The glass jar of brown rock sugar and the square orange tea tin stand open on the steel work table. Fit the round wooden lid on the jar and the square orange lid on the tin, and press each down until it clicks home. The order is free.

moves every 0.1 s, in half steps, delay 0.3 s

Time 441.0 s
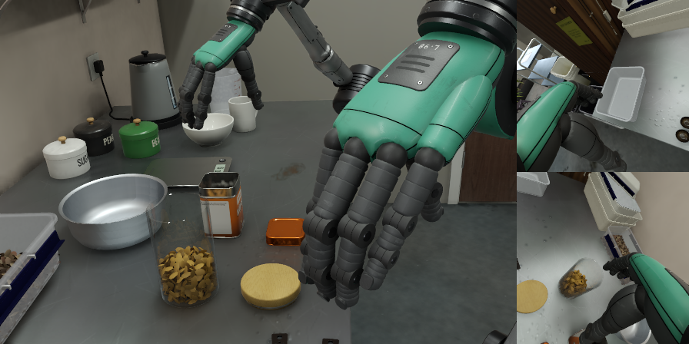C525 R483562438499600501420500439096t515488623i521606624m504606625r487607622l472604602e546576489 L517551321500600500579499561096t515512623i521394624m504394625r487393622l472396602e605529290

hold
R505508503500496500500t500502500i500499500r500497500l500498501
R511520510500490500500t500512503i500494502m500497500
R519542520500482500500t500502501i500498501
R526562531500474500500
R532576538500468500500e562556500
R536582541500466498500e573548505
R539584542500464498500e581532512
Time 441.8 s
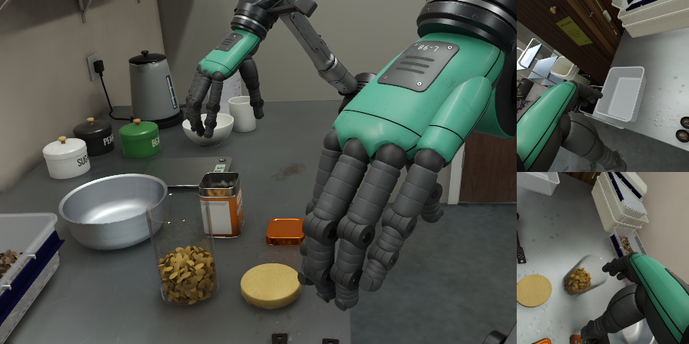C525 R486568440499600501426500433094t515494625i521602625m504604625r488604622l472602603e548580489 L517551320501600500579499561096t515512623i521394624m504394625r487393622l472396602e604529290

R539586542500464498500e578528508
R535586543500464500500e568526502
R534588541500464500500e561524498
R534586539500464500500e561506506 L500498500
R536586539500464500500e557498507
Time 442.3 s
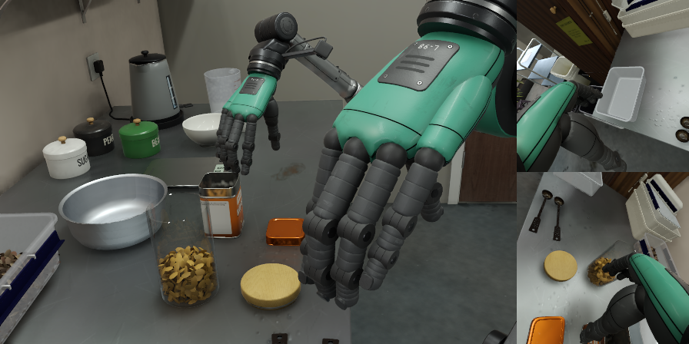C525 R495589450500600500449500414096t515491624i521602625m504604625r488604622l472602603e566592490 L517551321500600500579499561096t515512623i521394624m504394625r487393622l472396602e605528290

R533582535500466500500
R525574529500472498500
R517556519500478498500
R509540510500484500500
R505522505
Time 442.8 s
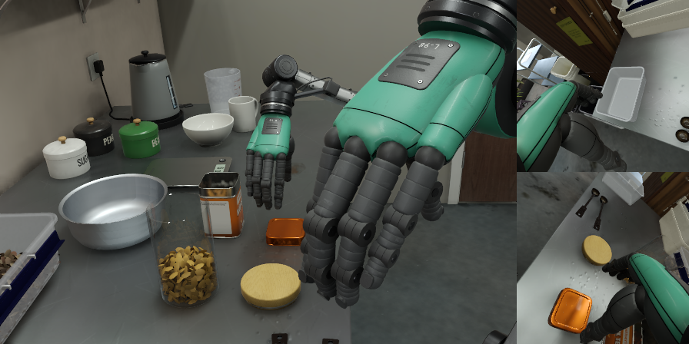C525 R503611460500600500478500403096t515491624i521602625m504604625r488604622l472602603e581595490 L518551321500600500579500561096t515512623i521394624m504394625r487393622l472396602e604529290

R503508503502496500500
hold
R500498500500500500500
hold
hold
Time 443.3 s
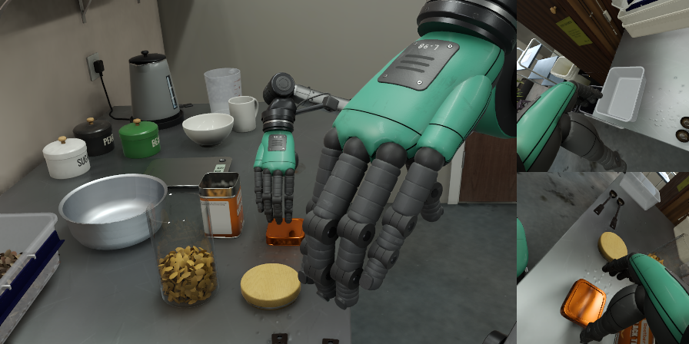C525 R505618462500600500487500401096t515491624i521602625m504603625r488604622l472602603e583596489 L517551321500600500579499561096t515512623i521394624m504394625r487393622l472396602e604529290

hold
R500502500
R500510498
R499520496
R499536496
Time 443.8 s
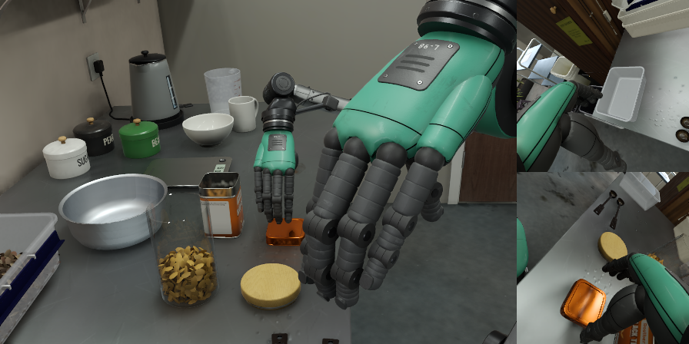C525 R505618462500600500487500401096t515491624i521602625m504604625r488604622l472602603e583596489 L517551321500600500579499561096t515512623i521394624m504394625r487393622l472396602e604529290

R501548496
R501550496
R501544498
R500534500
R500522500502500501500
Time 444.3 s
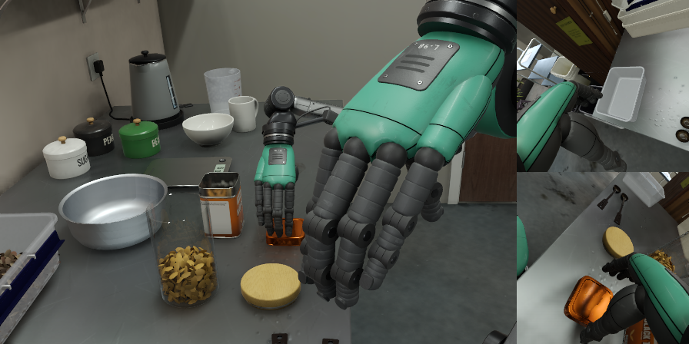C525 R505626461500600500487500401096t515491624i521602625m504604625r488604622l472602603e584597488 L517551321500600500579499561096t515512623i521394624m504394625r487393622l472396602e604529290

R502510500
R502504500
hold
Rt500504501i500499500m500497500r500497500
Rt500510501i500494500m500492500r500492500l500496502
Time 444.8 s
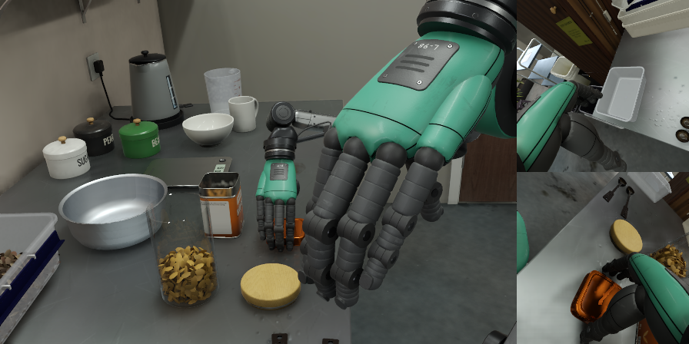C525 R505633461500600501487501401096t515491624i521602625m504604625r488604622l472602603e586598487 L517551321500600500579499561096t515512623i521394624m504394625r487393622l472396602e604529290

Rt500513500i500491500m500488500r500488500l500493503
Rt500510500m500488500r500488500
Ri500495499m500488500r500489500l501496502
Rt500515501i500495501m500498500r500499500l501496502
Rt501535499i500487502m500495500r500499500
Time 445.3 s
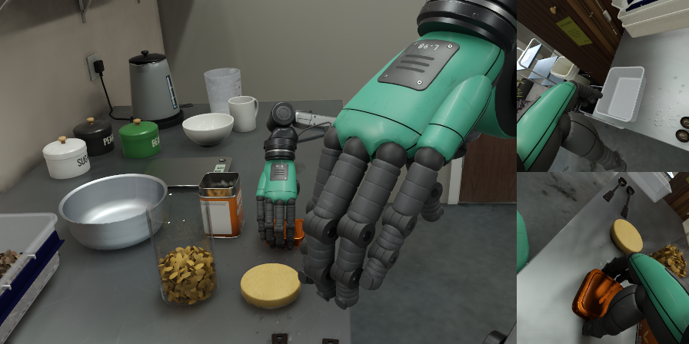C525 R505633461500600501487501401079t515500625i521595626m504595625r488594622l472597606e586599487 L517551321500600500579499561096t515512623i521394624m504394625r487393622l472396602e604529290

Rt502551493i499480501m500492499r500501500
Rt502546493i499477500m500488499r501494500
Rt501544492i499473500m501484499l500499501
Rr501492500
Ri500474499
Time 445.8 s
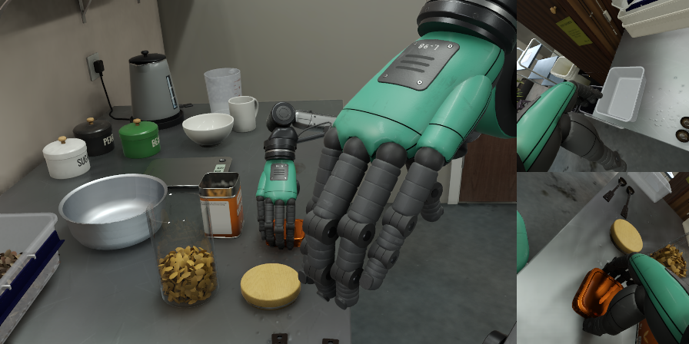C525 R505633461500600501487501401076t516505625i521595626m504595625r487594621l473592608e586599487 L517551321500600500579499561096t515512623i521394624m504394625r487393622l472396602e604529290

hold
hold
R500480500
R500460500t500545492r500492500
R500430500
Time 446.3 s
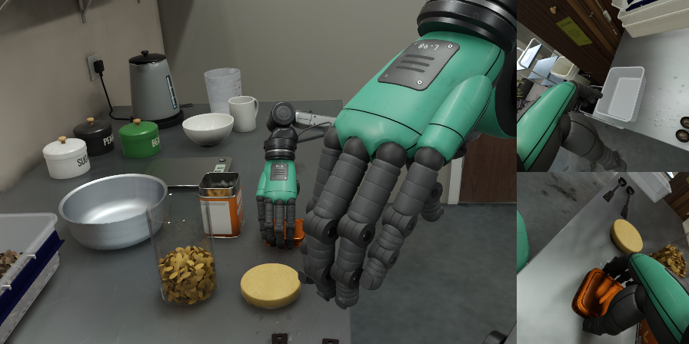C525 R505633461500600501487501401075t516504625i521594626m504594625r488593621l473590609e586599487 L517551321500600500579499561096t515512623i521394624m504394625r487393622l472396602e604529290

R498410500e478476520
R492394502500498500500e471452536
R483394506500498498500e459446536
R456408513500498498500e437450527
R427428522e415454516
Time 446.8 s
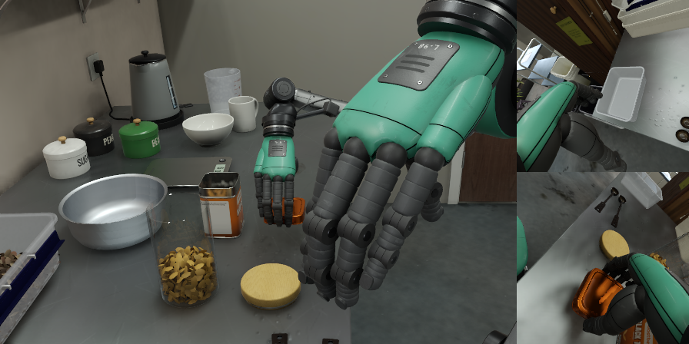C525 R505620461499600501487501401075t516504625i521594626m504594625r487593621l473590609e584596489 L517551321500600500579499561096t515512623i521394624m504394625r487393622l472396602e604529290

R406452529500498500500e405450508
R399472532t499545492r501492501e410446503
R407486530500498500500
R422494525
R443498520
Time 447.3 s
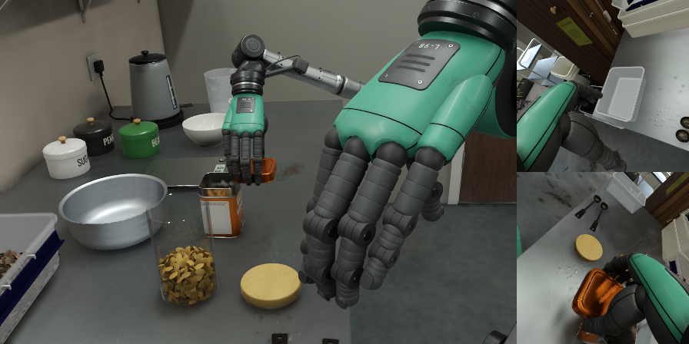C525 R489599466500600500489500401075t516504625i521594626m504594625r487593621l473590609e567583495 L517551321500600500579500561096t515512623i521394624m504394625r487393622l472396602e604529290

R460500514502500501500r501493500
R479500507
hold
hold
hold
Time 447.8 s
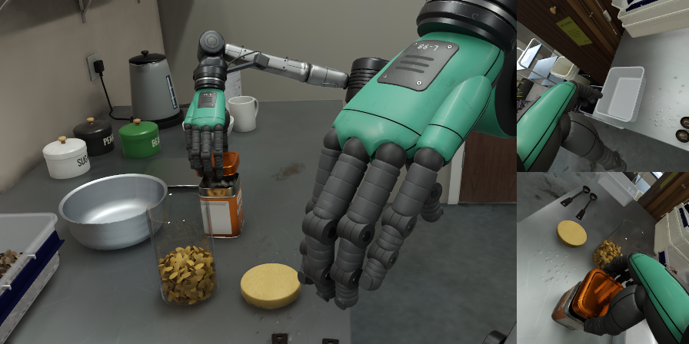C525 R473597471501600500490500401075t515504625i521594626m504594625r488593622l473590609e552573494 L517551321500600500579499561096t515512623i521394624m504394625r487393622l472396602e604529290

R502504500
R502508501
R502510501500500502500
R502512501500502502500t501544492
R504512501
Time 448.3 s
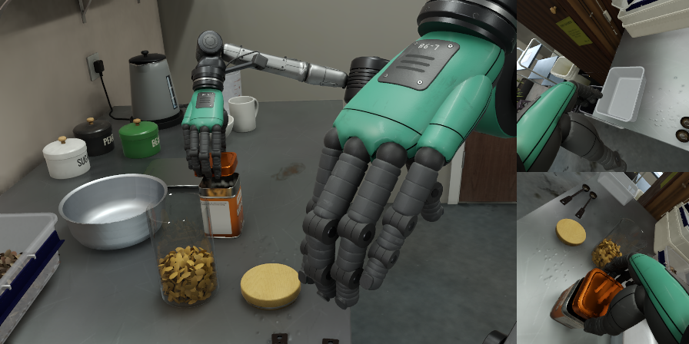C525 R473598471501600501490501401075t514504625i521594626m504594625r488593622l473590609e551572494 L517551321500600500579499561096t515512623i521394624m504394625r487393622l472396602e604529290

R504512501
R502510501
R502512501500502502500
R502512501
R502510501t502545492
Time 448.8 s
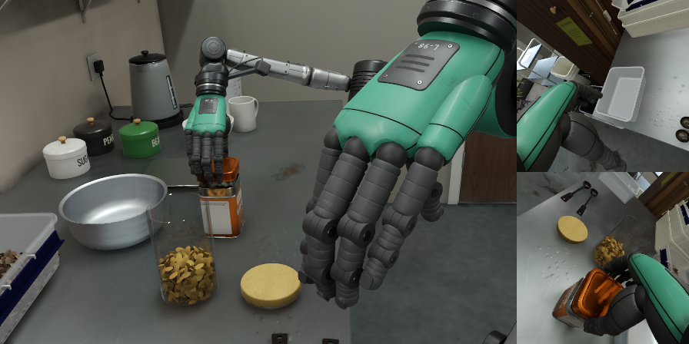C525 R474601471500600501489501401075t514504625i521594626m504594625r488593622l473590609e552574494 L517551321500600500579499561096t515512623i521394624m504394625r487393622l472396602e604529290

R500508500
R500508500
R500508500
R500508500
R500508500
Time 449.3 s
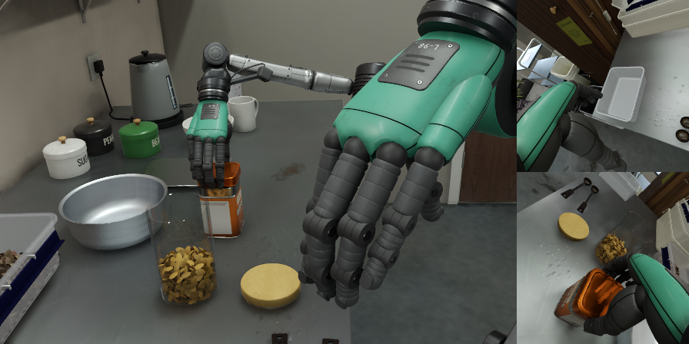C525 R474604471499600501488501401075t515504625i521594626m504594625r488593622l473590609e554575494 L517551321500600500579499561096t515512623i521394624m504394625r487393622l472396602e604529290

R500500500
hold
hold
hold
R502498500
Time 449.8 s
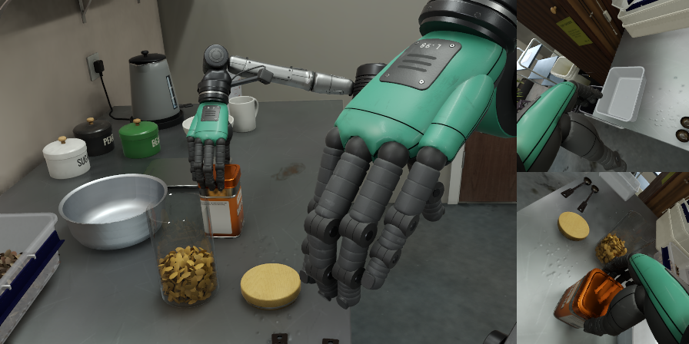C525 R474604471499600501488501401075t515504625i521594626m504594625r488593622l473590609e554576494 L518551320500600500579500561096t515512623i521394624m504394625r487393622l472396602e604529290

hold
hold
R500502500
R500504500t503545492
R502506500
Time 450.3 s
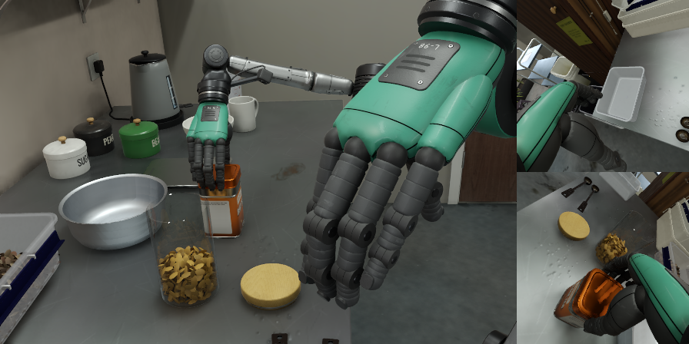C525 R474605471499600501488501401075t515504625i521594626m504594625r488593622l473590609e554576494 L518551321500600500579499561096t515512623i521394624m504394625r487393622l472396602e604529290

R502508500
R502508500
R500508500
hold
R500502500
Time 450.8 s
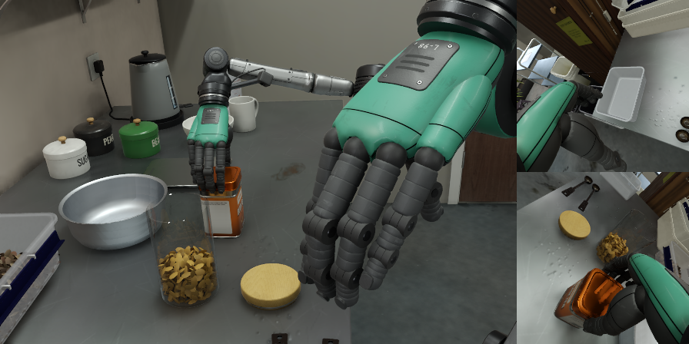C525 R474606471499600501488501401075t515504625i521594626m504594625r488593622l473590609e554576494 L517551321500600500579499561096t515512623i521394624m504394625r487393622l472396602e604529290

hold
hold
R500506500
R500514500
R502518500
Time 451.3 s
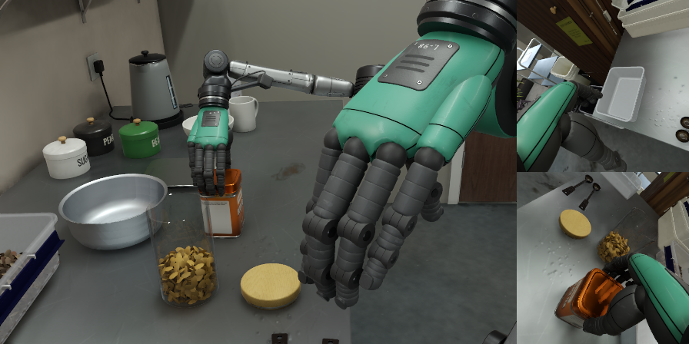C525 R474607471499600501488501401075t516504625i521594626m504594625r488593622l473590609e554577494 L517551321500600500579499561096t515512623i521394624m504394625r487393622l472396602e604529290

R502520501
R500520502
R500520502
Rt503546491i499476500m500486499r500493500
hold
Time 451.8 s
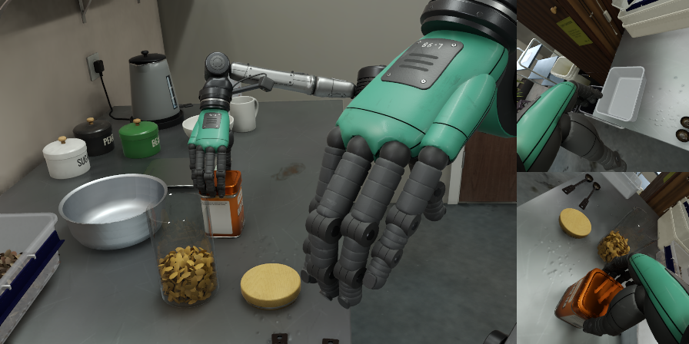C525 R474608471498600501488500401075t515503625i521593626m504594625r488592621l473590609e555577494 L518551320500600500579500561096t515512623i521394624m504394625r487393622l472396602e604528290

hold
R500524502
R500530502
hold
hold
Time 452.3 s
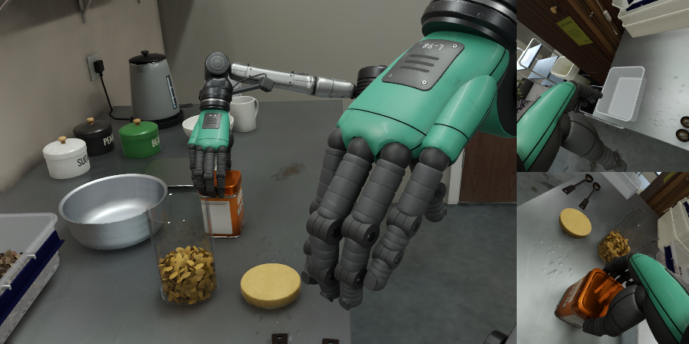C525 R474608471498600501488500401075t516503625i521593626m504593625r487592621l473590609e555577494 L518551320500600500579500561096t515512623i521394624m504394625r487393622l472396602e605529290

hold
R501526504
R501532504
hold
Rm500490499r501492500l500499501
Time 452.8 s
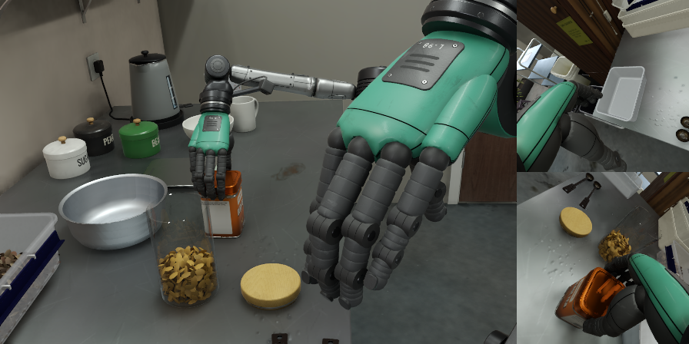C525 R474610471498600501488500401075t516503625i520593626m504593625r487592621l473590609e555578494 L518551320500600500579500561096t515512623i521394624m504394625r487393622l472396602e604529290

Rr500496500l500495502
hold
R500512502l500498501
R500508502
R500502502t502544492l501496501
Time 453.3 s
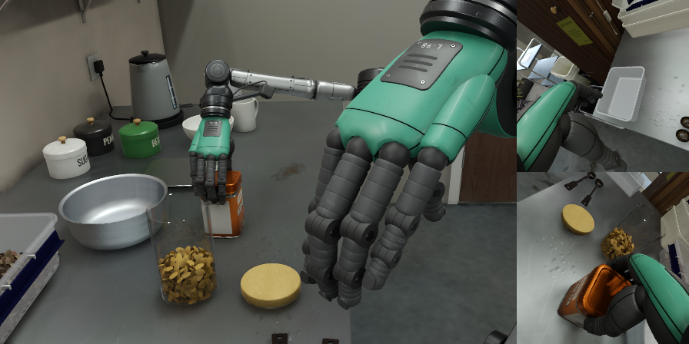C525 R474612471498600501488501401071t516505625i521592625m504590625r487589621l473591608e555578494 L518551320500600500579500561096t515512623i521394624m504394625r487393622l472396602e604529290

R500500502t500523499i500489501m500495500r500498500l500498501
R500500500t499500500i500499500m500499500r501500500l500499500
Rt499499500i500501500m500501500r500501500l500501500
Rt499500500i500502500m500502500r500502500l500502499
Rt500501500i500502500m500503500r500503500
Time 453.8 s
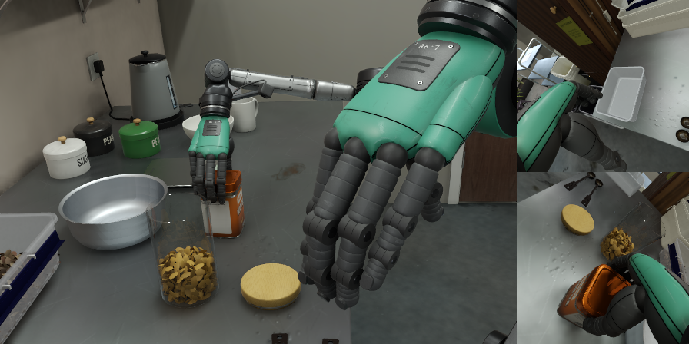C525 R474612471499600501488501401072t517505625i520592625m504590625r487589621l472591609e555578494 L517551320500600500579499561096t515512623i521394624m504394625r487393622l472396602e604529290

Rt499500500i500503500m500503500r500504500l500503499
Rt500498500i500503500m500503500r500504500l500503499
Ri500503500l500504498
R500486500t500499500l500504498
R500464500l500503499
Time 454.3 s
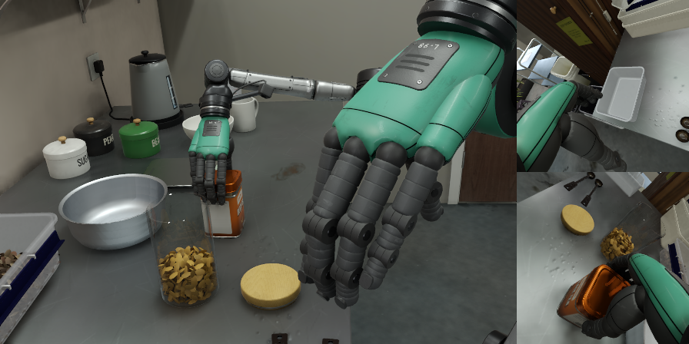C525 R474612471499600501488501401079t516501624i520596625m504593625r487593621l473592608e555578494 L517551321500600500580499561096t515512623i521394624m504394625r487393622l472396602e604528290

R500450500t499499500i500498500r500501500
R500450500i500497500
R500464500i500496500
R500482500
hold
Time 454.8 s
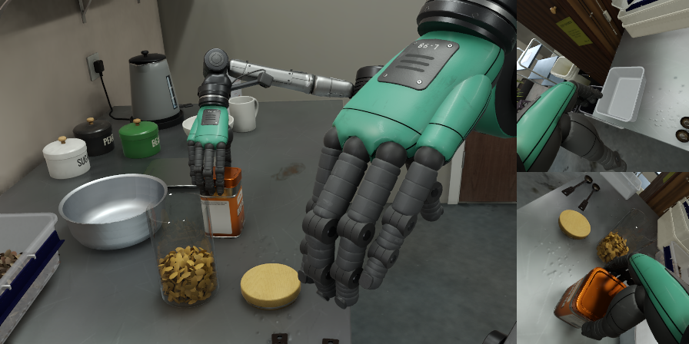C525 R474605471499600501488501401083t516499624i520597625m504595625r487595621l473595607e554577494 L517551321500600500579499561096t515512623i521394624m504394625r487393622l472396602e604528290

hold
Rt499507500i501495500m500494500r500494500l500495502
Rt499512500i501489500m500489500r500489500l500490503
Rt500513500i500488500m500488500r500488500l500489502
Rt500512500i500489500m500488500r500488500
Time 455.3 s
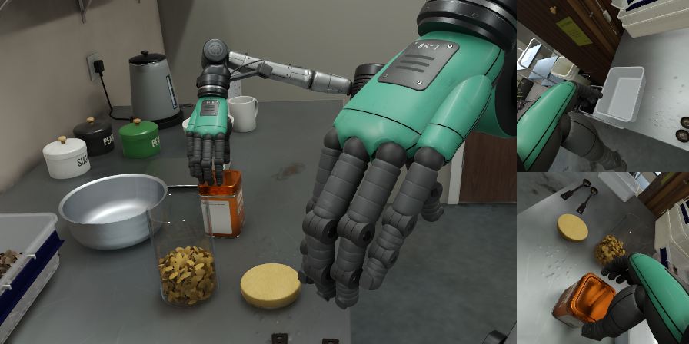C525 R474602471499600501488501401081t516498624i520594625m504595625r487595622l472596607e553576494 L517551321500600500579499561096t515512623i521394624m504394625r487393622l472396602e604529290

Rt501510500i500495500m500497500r500494500l500495500
Rt500501500i500499500m500499500r500499500l500498500
Rt500499500i500499500m500499500r500499500l500497500
Rt501514498i500490499m500493499l500498500
Rt500501500i500498500m500498500
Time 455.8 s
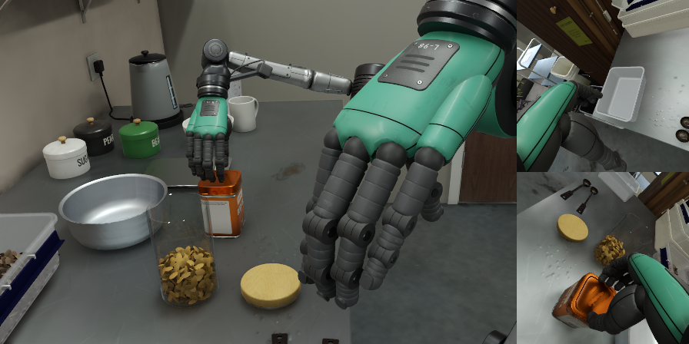C525 R474602471499600501488501401050t515516624i521580625m504581625r487580622l472583609e553576494 L517551321500600500579499561096t515512623i521394624m504394625r487393622l472396602e604529290

Rt500509499i500495500m500497500
Rt499493501i500504501m500501501
Ri500503500
Ri500503500
Rt500498500
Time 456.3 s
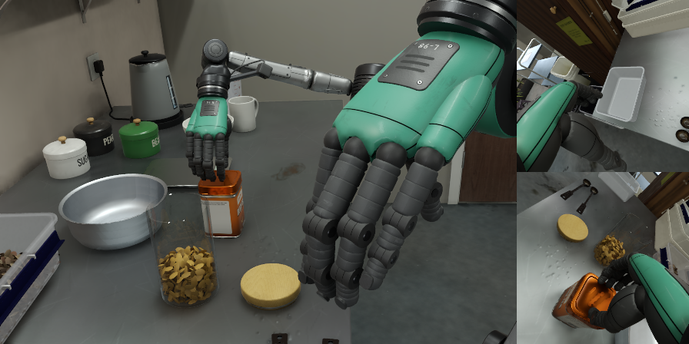C525 R474602471499600501488501401040t516521624i521575625m504577625r487579622l472581609e553576494 L517551321500600500579499561096t515512623i521394624m504394625r487393622l472396602e604529290

hold
hold
R500504500
R500508500
R500512500
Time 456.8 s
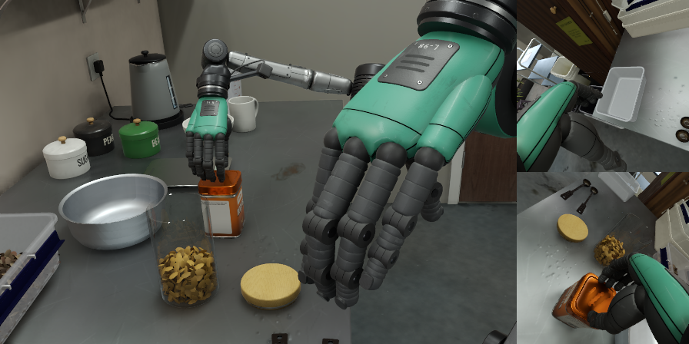C525 R474602471499600501488501401047t515516624i521578625m504578626r487579622l472581609e553576494 L517551321500600500579499561096t515512623i521394624m504394625r487393622l472396602e604529290

R502512500e507496504
R502514500e507496504
R502518501e507500503
R500522502i500501500m501502500e502506500
R500526502
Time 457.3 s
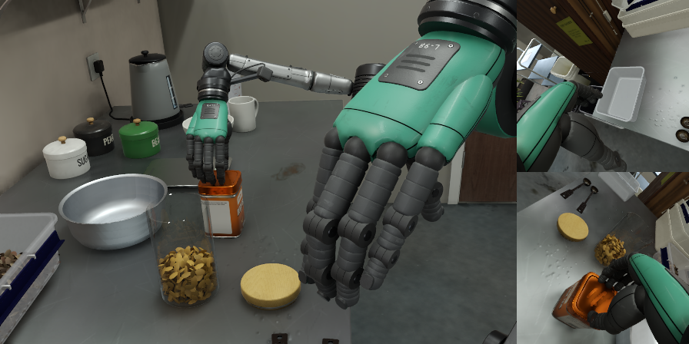C525 R474603471498600501488500401047t515516624i521577625m504577625r487579622l472581609e554576494 L518551320500600500579500561096t515512623i521394624m504394625r487393622l472396602e604528290

R500532502
R501536504i500502501
R501540504t501502500i500503501m500503501
R501544506i501504501
R495504503500500500500t502503500i501505501m500503501
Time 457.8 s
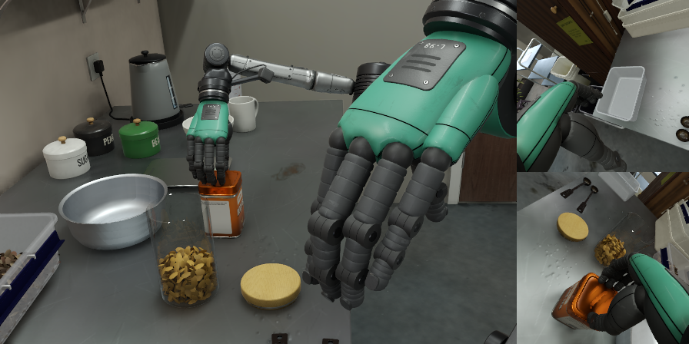C525 R474604471498600501488500401047t514514624i521576625m504577625r487579622l472581609e554576494 L518551320500600500579500561096t515512623i521394624m504394625r487393622l472396602e604529290

Rt502504501
Ri501505502
R500506500t500501500i500501500m499500500
Rt499499500i499500500m499499500
R500508500
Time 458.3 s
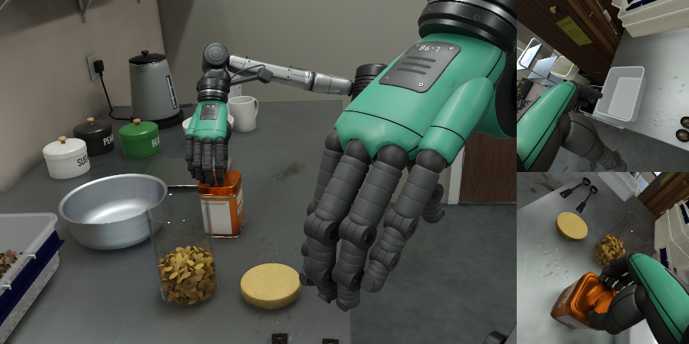C525 R473604471497600500488500401048t516516624i522579625m505579625r487579622l472581609e554576494 L517551321501600500579499561096t515512623i521394624m504394625r487393622l472396602e605529289

Rm500499500
R499498502m500499500
R499486502i500501500
R498480500i500499500
R500484498500500500500
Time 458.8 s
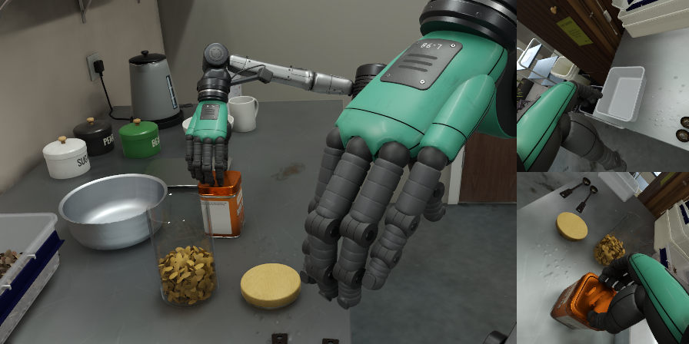C525 R473604471497600500488500401048t515516625i521578625m504579626r487579622l472581609e554576494 L518551320500600500579500561096t515512623i521394624m504394625r487393622l472396602e604529290

hold
hold
hold
Ri500501500
Rt500493501i500510499m500504500r500501500
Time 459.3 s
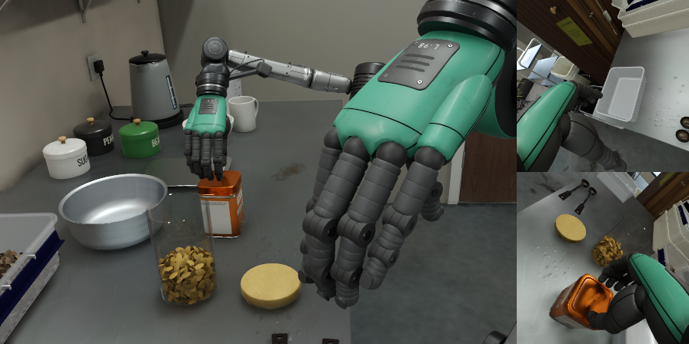C525 R473601471497600501488500401048t515516625i521578626m504578626r487579622l472581609e553575494 L517551321500600500579500561096t515512623i521394624m504394625r487393622l472396602e604529290

Rt498475499i500528495m500518498r500511500l500505499
Rt498461492i500542487m500537492r500523497l499517496
Rt500459485i500539484m500545485r500542488l498529488
Rt501470483i500526486m500532487r500541484l498534481
Rt501484487i500512492l498527480
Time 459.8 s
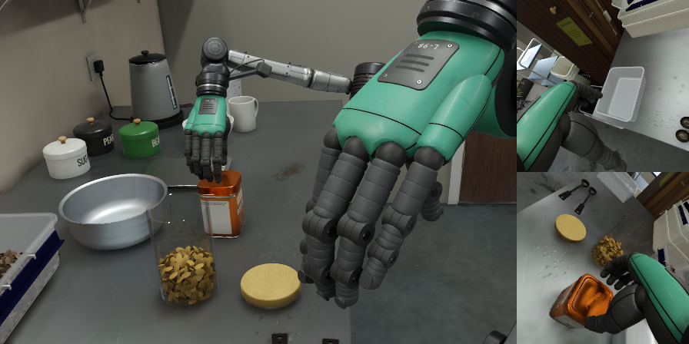C525 R473601471498600501488500401076t514501625i521596624m504589625r487585622l472583609e553575494 L517551321500600500579499561096t515512623i521394624m504394625r487393622l472396602e604529290

Rm500507494l499515486
Rr500504497l499507492
R500496500t500504504i500496504m500496504r500495504l502495505
R500482500t500510508i500490508m501489510r500489509l502490510
R503464495t500512510i500487510m501488510r500487510
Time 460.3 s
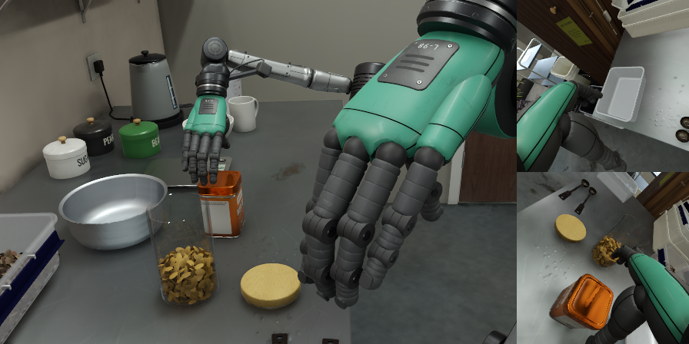C525 R473601471498600501488500401096t515464607i521629607m503629609r487630606l470622587e553575494 L517551321500600500579499561096t515512623i521394624m504394625r487393622l472396602e604529290

R510446481500502500500t500511508i500488509m500489508r500489508l501496504
R517442461500506500500i500495504m500494504l500497502
R529456433500510498500t500504502i500496503m500496502e515506505
R538476411500512498500t500501501i500496502e522514505
R542490402500512498500t501510502i500488504m500494501e523518503
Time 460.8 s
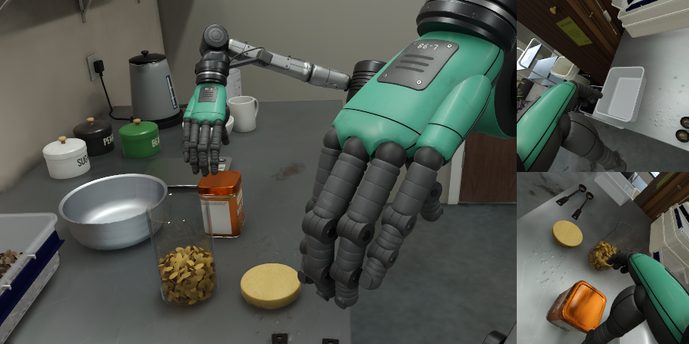C525 R474593469497600501487500401096t515477617i521616618m504616620r487616616l472613596e552574494 L517551321501600500579499561096t515512623i521394624m504394625r487393622l472396602e604529290

R544494399498514499500t500498498i500499500m499500500e520522499
R544498399498514499500t500506501i500499500m500499500e516516500
R544504401498514499500t500496499i500506498m500503500e515512501
R542508402498512499500
R542512402498512499500
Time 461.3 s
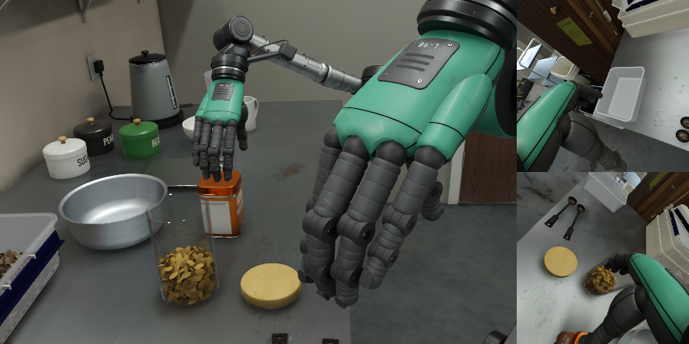C525 R484588446498600501476500403096t515483619i521609621m504612621r487615617l472611597e556577494 L517551321500600500579499561096t515512623i521394624m504394625r487393622l472396602e604528290

R541528406500514498500
R537546415500514500500
R525572443498514500500e521508503
R514590472498512500500e534514506
R504592493498512499500e536516504
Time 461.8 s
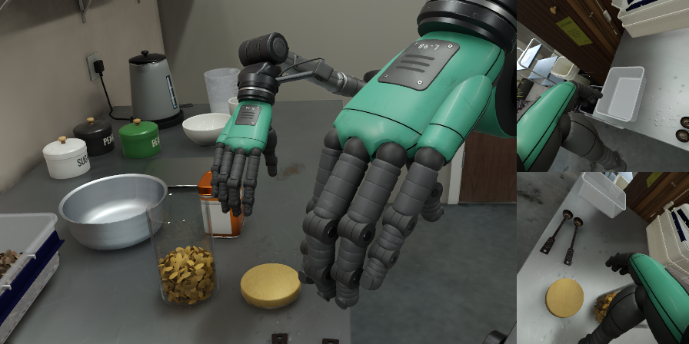C525 R494593422500600501465501406096t515481619i521613620m504614621r487615617l471611597e558579494 L517551321501600500579499561096t515512623i521394624m504394625r487393622l472396602e604529290

R502578500498510500500e532514503
R500556502500508500500
R502538501
R500518500
hold
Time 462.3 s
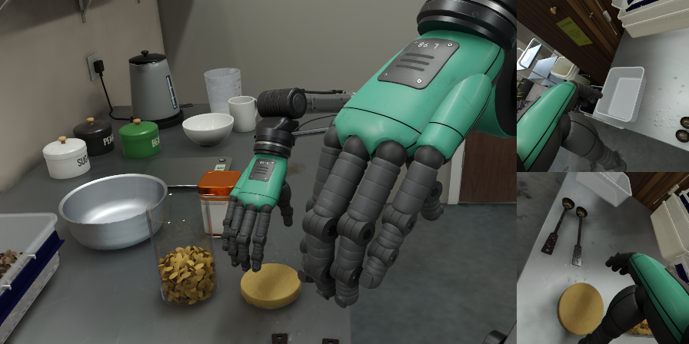C525 R497612416500600500456500410096t515481619i521613620m504614621r487615617l471611597e564582495 L517551321500600500579500561096t515512623i521394624m504394625r487393622l472396602e604528290

hold
hold
hold
R498510500
R498522500
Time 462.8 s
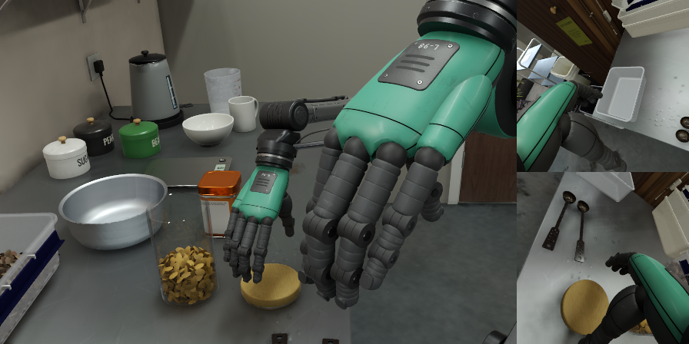C525 R497616416500600500455500411096t515481619i521613620m504614621r487615617l471611597e566582495 L517551321500600500579499561096t515512623i521394624m504394625r487393622l472396602e604529290

R496540501500502500500
R496550501
R498554500
R498546500
R500534500
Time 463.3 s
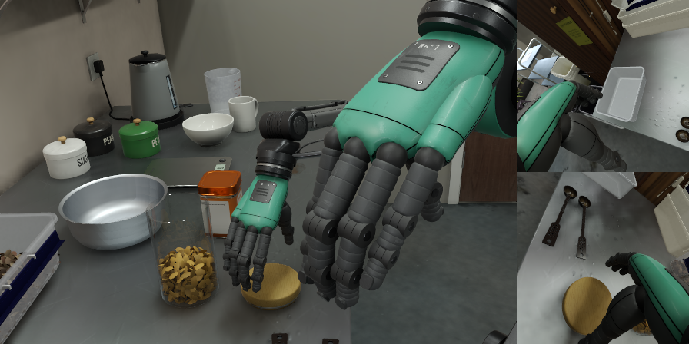C525 R496622416500600500455500411096t515481619i521613620m504614621r487615617l471611597e566583495 L517551320500600500579499561096t515512623i521394624m504394625r487393622l472396602e604529290

R500522500
R500512500
hold
hold
Rt500503502i500497502m500496502r500497502l500496503
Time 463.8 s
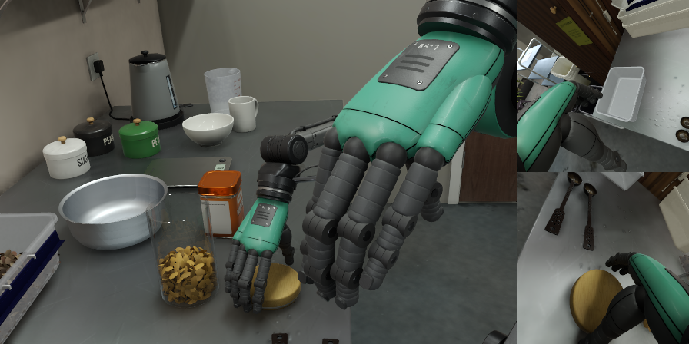C525 R496631416500600500454500411096t515481619i521613620m504614621r487615617l471611597e567584495 L517551321500600500579499561096t515512623i521394624m504394625r487393622l472396602e604529290

Rt500508505i500491505m500490504r500491504l500492506
Rt500512505i500488505m500487503r500487504l501490507
Rt500512504i500486504m500488502r500488502l501490506
Rt500504501i500488501m500490500r500490501l501492504
Rt500499500i500502500l500492504
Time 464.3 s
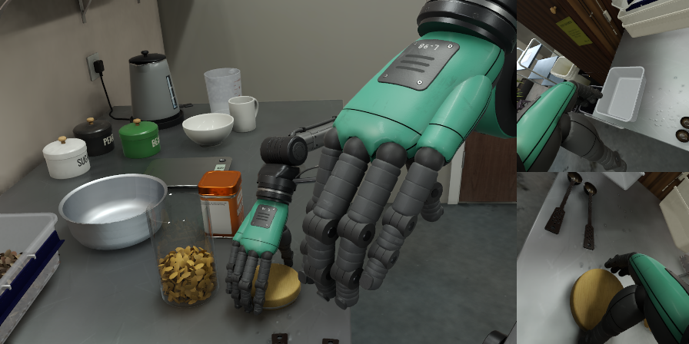C525 R496631416500600500454500411096t515485622i521609623m504608624r487609620l471607601e567584495 L517551321500600500579499561096t515512623i521394624m504394625r487393622l472396602e604529290

Rt500507502i501500500m500498501l500498501 L500500500
Rt500527504i500493502m500494501
Rt501545503i499478504m500489501
Rt501549501i499476504m500486500
Rt502550501i499473503m501481499r500498500l500501500
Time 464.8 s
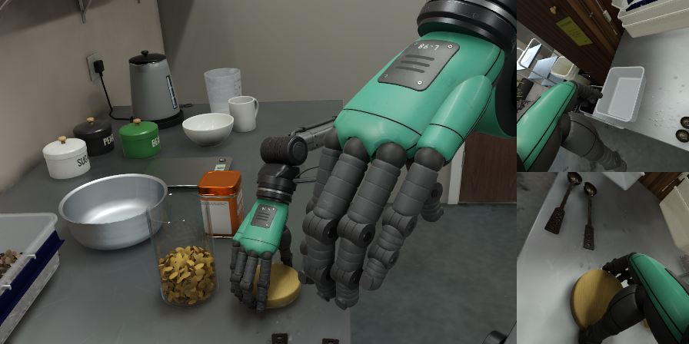C525 R496631416500600500454500411096t515487623i521602625m504600625r487597622l472596607e567584495 L517551320500600500579499561096t515512623i521394624m504394625r487393622l472396602e604529290

R500502500t502550500i499472502r501493501l500499501
hold
Ri498475501
hold
hold
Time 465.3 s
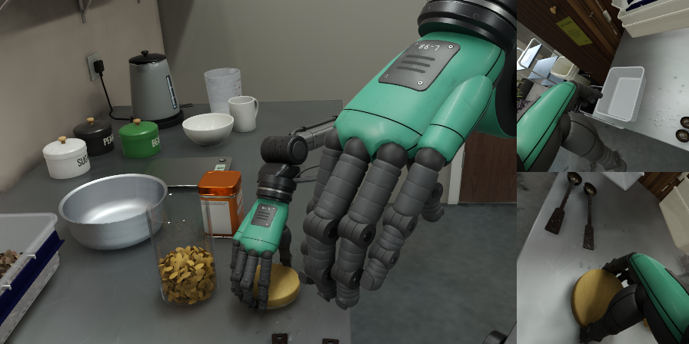C525 R496631416500600500454500411093t515491624i522598626m504599625r487596622l473595607e567584495 L518551320500600500579499561096t515512623i521394624m504394625r487393622l472396602e604529290

R500482500
R500460500498500500500
R500428498
R500404498
R500386498e474482502
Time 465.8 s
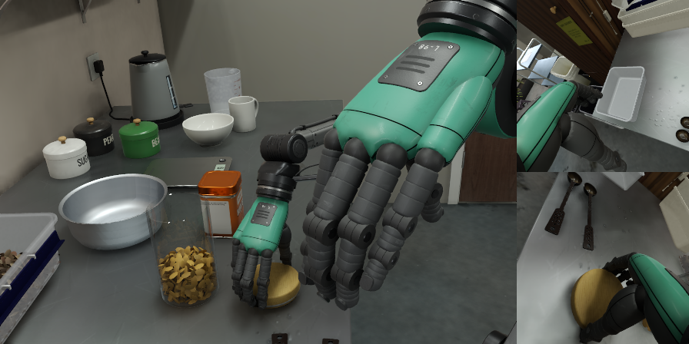C525 R496629416500600500455500411093t516491624i521598626m504599625r487596622l473592608e567584495 L517551320501600500579499561096t515512623i521394624m504394625r487393622l472396602e604529290

R498382500e465476500
R490382500t499549500i499477502m501481499
R476384502
R450400506
R424418510t498548500
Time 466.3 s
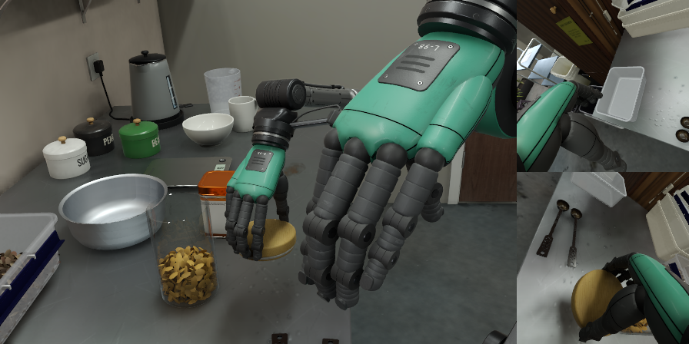C525 R496604416500600500454500411091t517492624i521597626m504599625r487597622l473592608e563581495 L517551320500600500579499561096t515512623i521394624m504394625r487393622l472396602e604529290

R400448513
R391474516
R399492516
R415498514
R436500509
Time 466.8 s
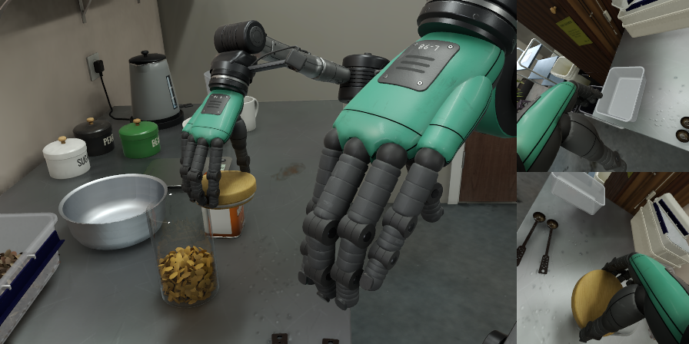C525 R479584418500600500455500411091t516492624i521597626m504599625r487597622l473593608e547570492 L517551320500600500579500561096t515512623i521394624m504394625r487393622l472396602e605529290

R456500506
R478500503
hold
Rt497548500
R502500500
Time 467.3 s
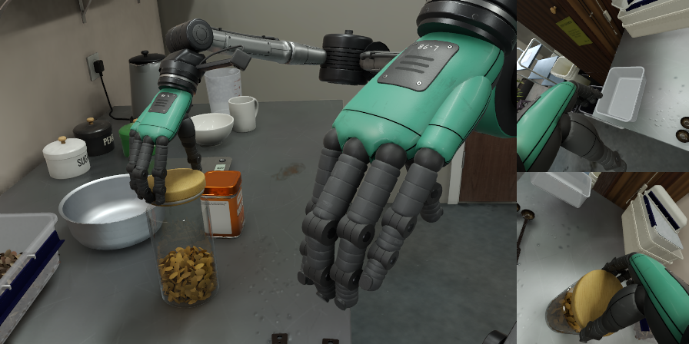C525 R462583421500600500455500411091t516492624i521597626m504599625r487597622l473593608e537558489 L517551320500600500579500561096t515512623i521394624m504394625r487393622l472396602e605529290

hold
hold
hold
R502502500502500500500
R504506499
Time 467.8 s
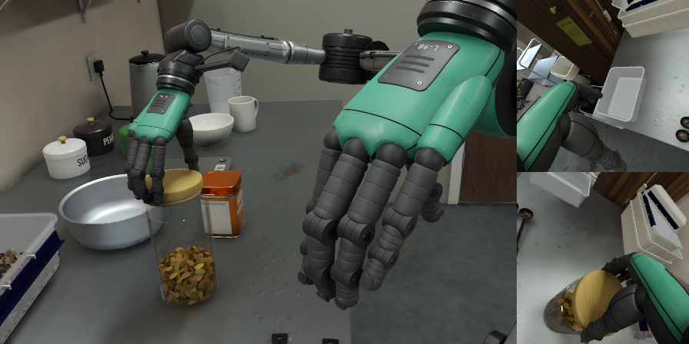C525 R461583421500600500455500411092t514492624i521597626m504599625r487597622l473593608e537557488 L517551320500600500579499561096t515512623i521394624m504394625r487393622l472396602e605529290

R504510499
R504510499502500500500t500548500i498478501m502480499
R502508500
R504508499502500501500
R504508499
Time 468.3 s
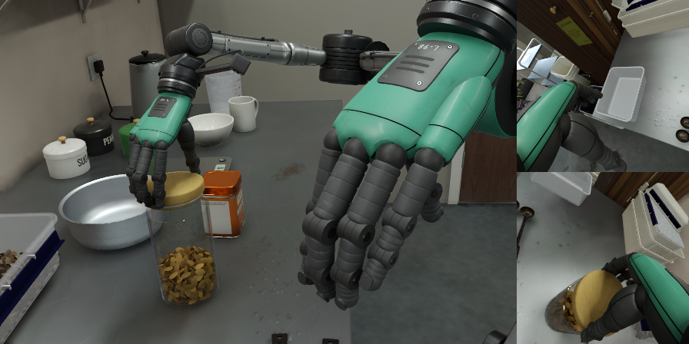C525 R462585421500600501455501411092t514492624i521597626m504599625r487597622l473593608e537558489 L517551320501600500579499561096t515512623i521394624m504394625r487393622l472396602e604529290

R504508499
R502508500502500500500t501548500
R502508500
R500508500
R500508500
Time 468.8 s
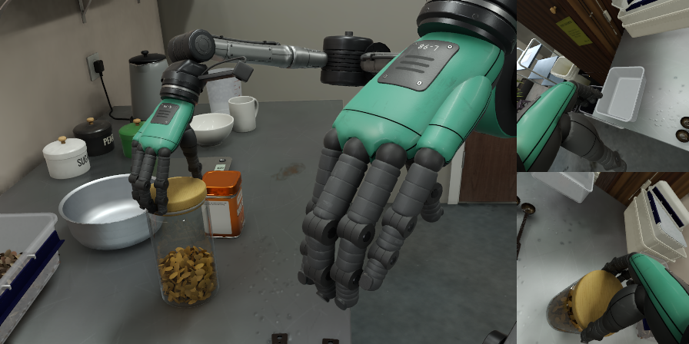C525 R462587420500600502455502411091t514492624i521597626m504599625r487597622l473593608e538559489 L517551320501600500579499561096t515512623i521394624m504394625r487393622l472396602e604529290

R500508500
R502508500
R502508500
R500508500t502547500
hold
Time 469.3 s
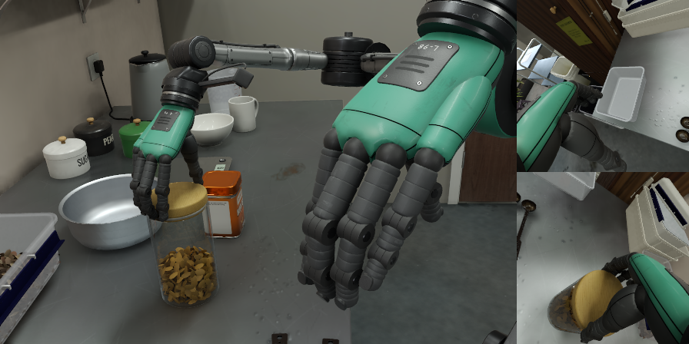C525 R462590420500600503455503411092t514492624i521597626m504599625r487597622l473593608e538559489 L517551320501600500579499561096t515512623i521394624m504394625r487393622l472396602e604529290

hold
hold
R500508500
R500514502
R502520501
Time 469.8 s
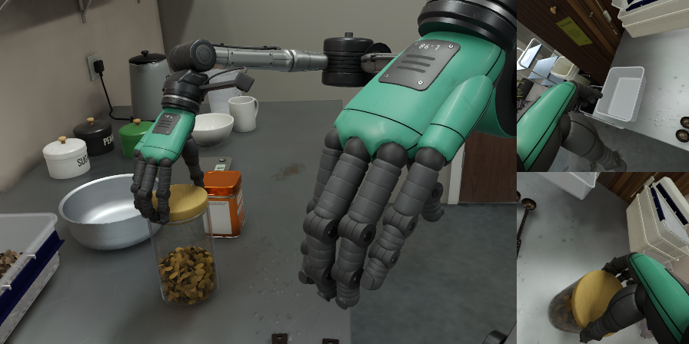C525 R462591420500600503455503411092t515492624i521597626m504599625r487597622l473593608e538559489 L518551320500600500579500561096t515512623i521394624m504394625r487393622l472396602e604529290

R502526501
hold
R500524502t502550500i499477502m500483500r501495500
hold
hold
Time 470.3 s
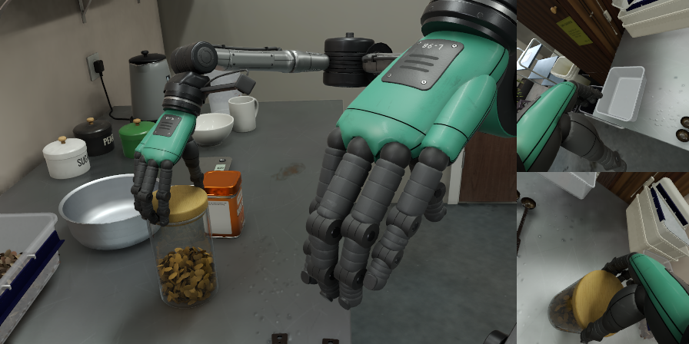C525 R463592420499600503455502411092t514491624i521597626m504599625r487597622l473593608e538559489 L518551320500600500579500561096t515512623i521394624m504394625r487393622l472396602e605529290

R501508504
R501498504t501538503i499482502m501487500r500495501
R499496502t500512502i500494501m500495500r500498500l500501500
Rt500499499i500500501m500499500r500501500
Rt499498499i500501500m500501500
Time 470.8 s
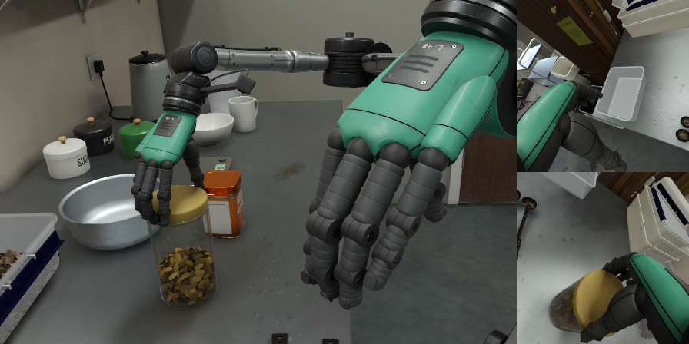C525 R463592420500600503455503411092t515492624i521597626m503600625r487598622l473593608e538559489 L518551320500600500579500561096t515512623i521394624m504394625r487393622l472396602e605529290

Rt499498499i500501500m500502500r500502500l500502499
Rt499498499i500501500m500502500r500503500l500503499
Rt500494497i500506498m500507500r500507500l500506497
Rt500493496i499510495m501510497r501512497l499509495
Rt501495497i499511494m501508497l500510494
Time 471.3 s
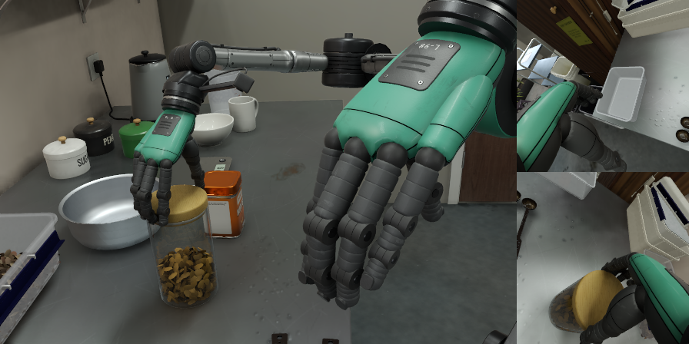C525 R463591420500600503455503411096t514489623i522600626m503602625r487600622l473594607e538560489 L517551320500600500579500561096t515512623i521394624m504394625r487393622l472396602e605529290

Rt501499500i499511494m501504498
R502498500t500500501i500506497
R500486500t500500501i500502498
R502468500
R506444501
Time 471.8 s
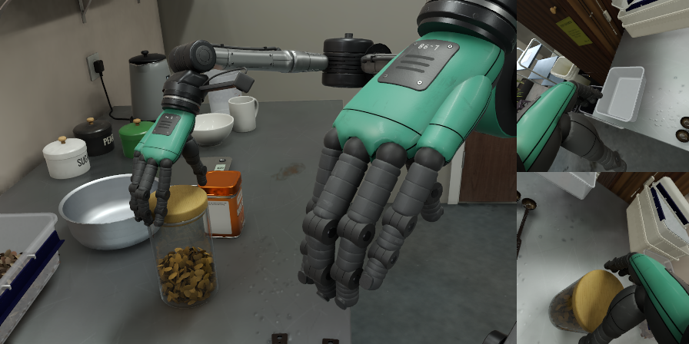C525 R462591421500600503455502411096t515483620i520610623m504612622r488612619l473603603e538560489 L517551321500600500579499561096t515512623i521394624m504394625r487393622l472396602e604529290

R516430500i501504498
R538428503e508500506
R559438505
R567454507
R563466504
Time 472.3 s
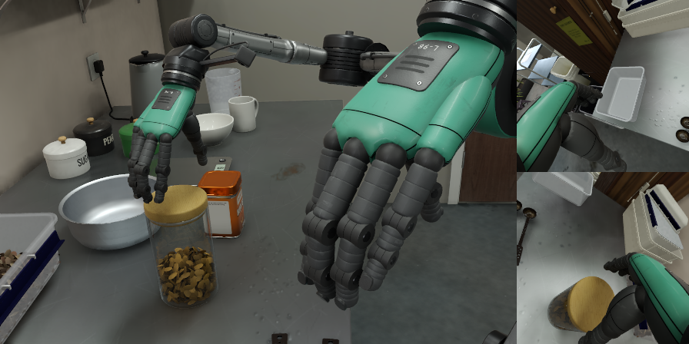C525 R465580421500600503454502411096t515483621i521607624m504612623r488612619l473604603e537558489 L517551320501600500579499561096t515512623i521394624m504394625r487393622l472396602e605529290

R548480503500498498500
R532488503
R515492501
hold
R502500500
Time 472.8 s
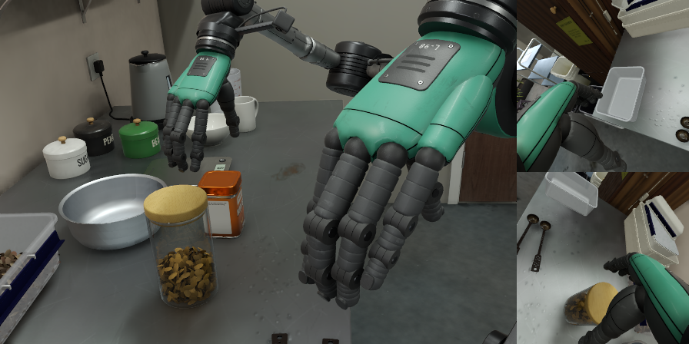C525 R479571422499600502455502411096t515483621i521607624m504612623r488612619l473604602e542564491 L518551320500600500579499561096t515512623i521394624m504394625r487393622l472396602e604529290

hold
hold
hold
hold
hold
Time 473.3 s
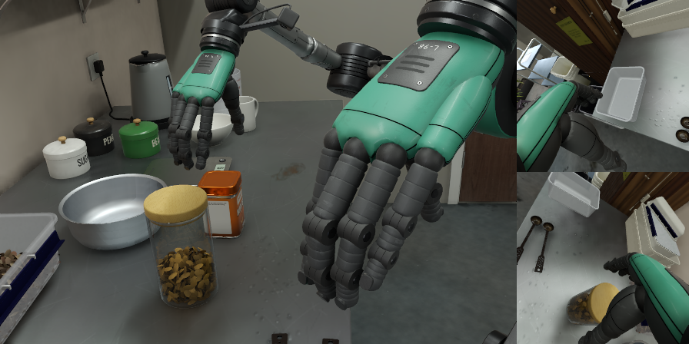C525 R480570422500600503455502411096t515483621i521607624m504612623r488612619l473604602e542565491 L517551320500600500579499561096t515512623i521394624m504394625r487393622l472396602e604529290

R500498500
hold
hold
hold
hold
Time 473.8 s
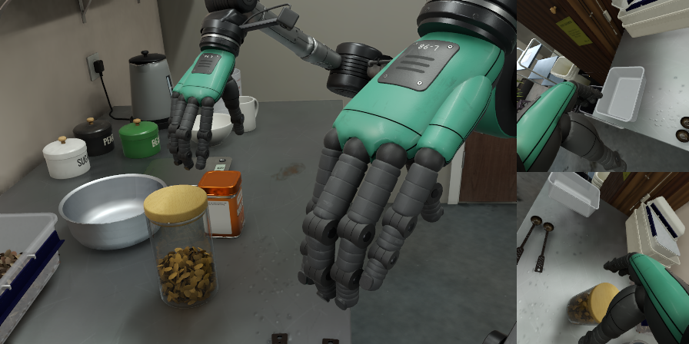C525 R480570422500600503455502411096t515483621i521607623m504612623r488612619l473604602e542565491 L517551320500600500579499561096t515512623i521394624m504394625r487393622l472396602e604529290

hold
hold
hold
hold
hold
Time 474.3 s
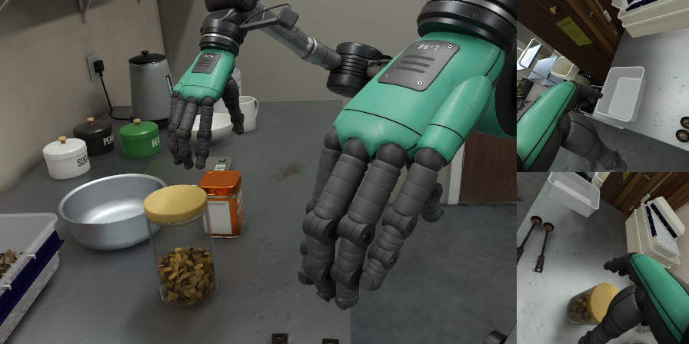C525 R480570422500600503455502411096t515483621i521607623m504612623r488612619l473604602e542564491 L517551320500600500579499561096t515512623i521394624m504394625r487393622l472396602e604529290

hold
hold
hold
hold
hold
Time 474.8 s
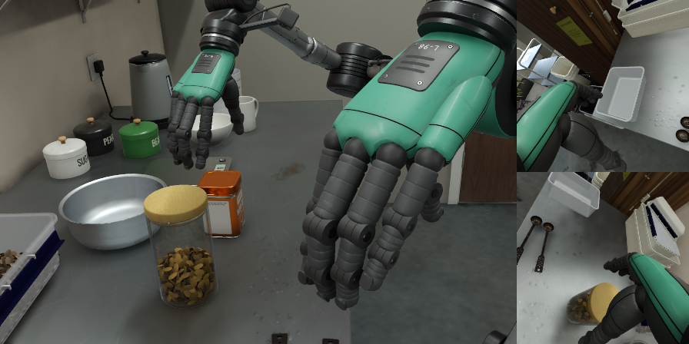C525 R480570422500600503455502411096t515483621i521607623m504612623r488612619l473604602e542564491 L517551320500600500579499561096t515512623i521394624m504394625r487393622l472396602e604529290

done
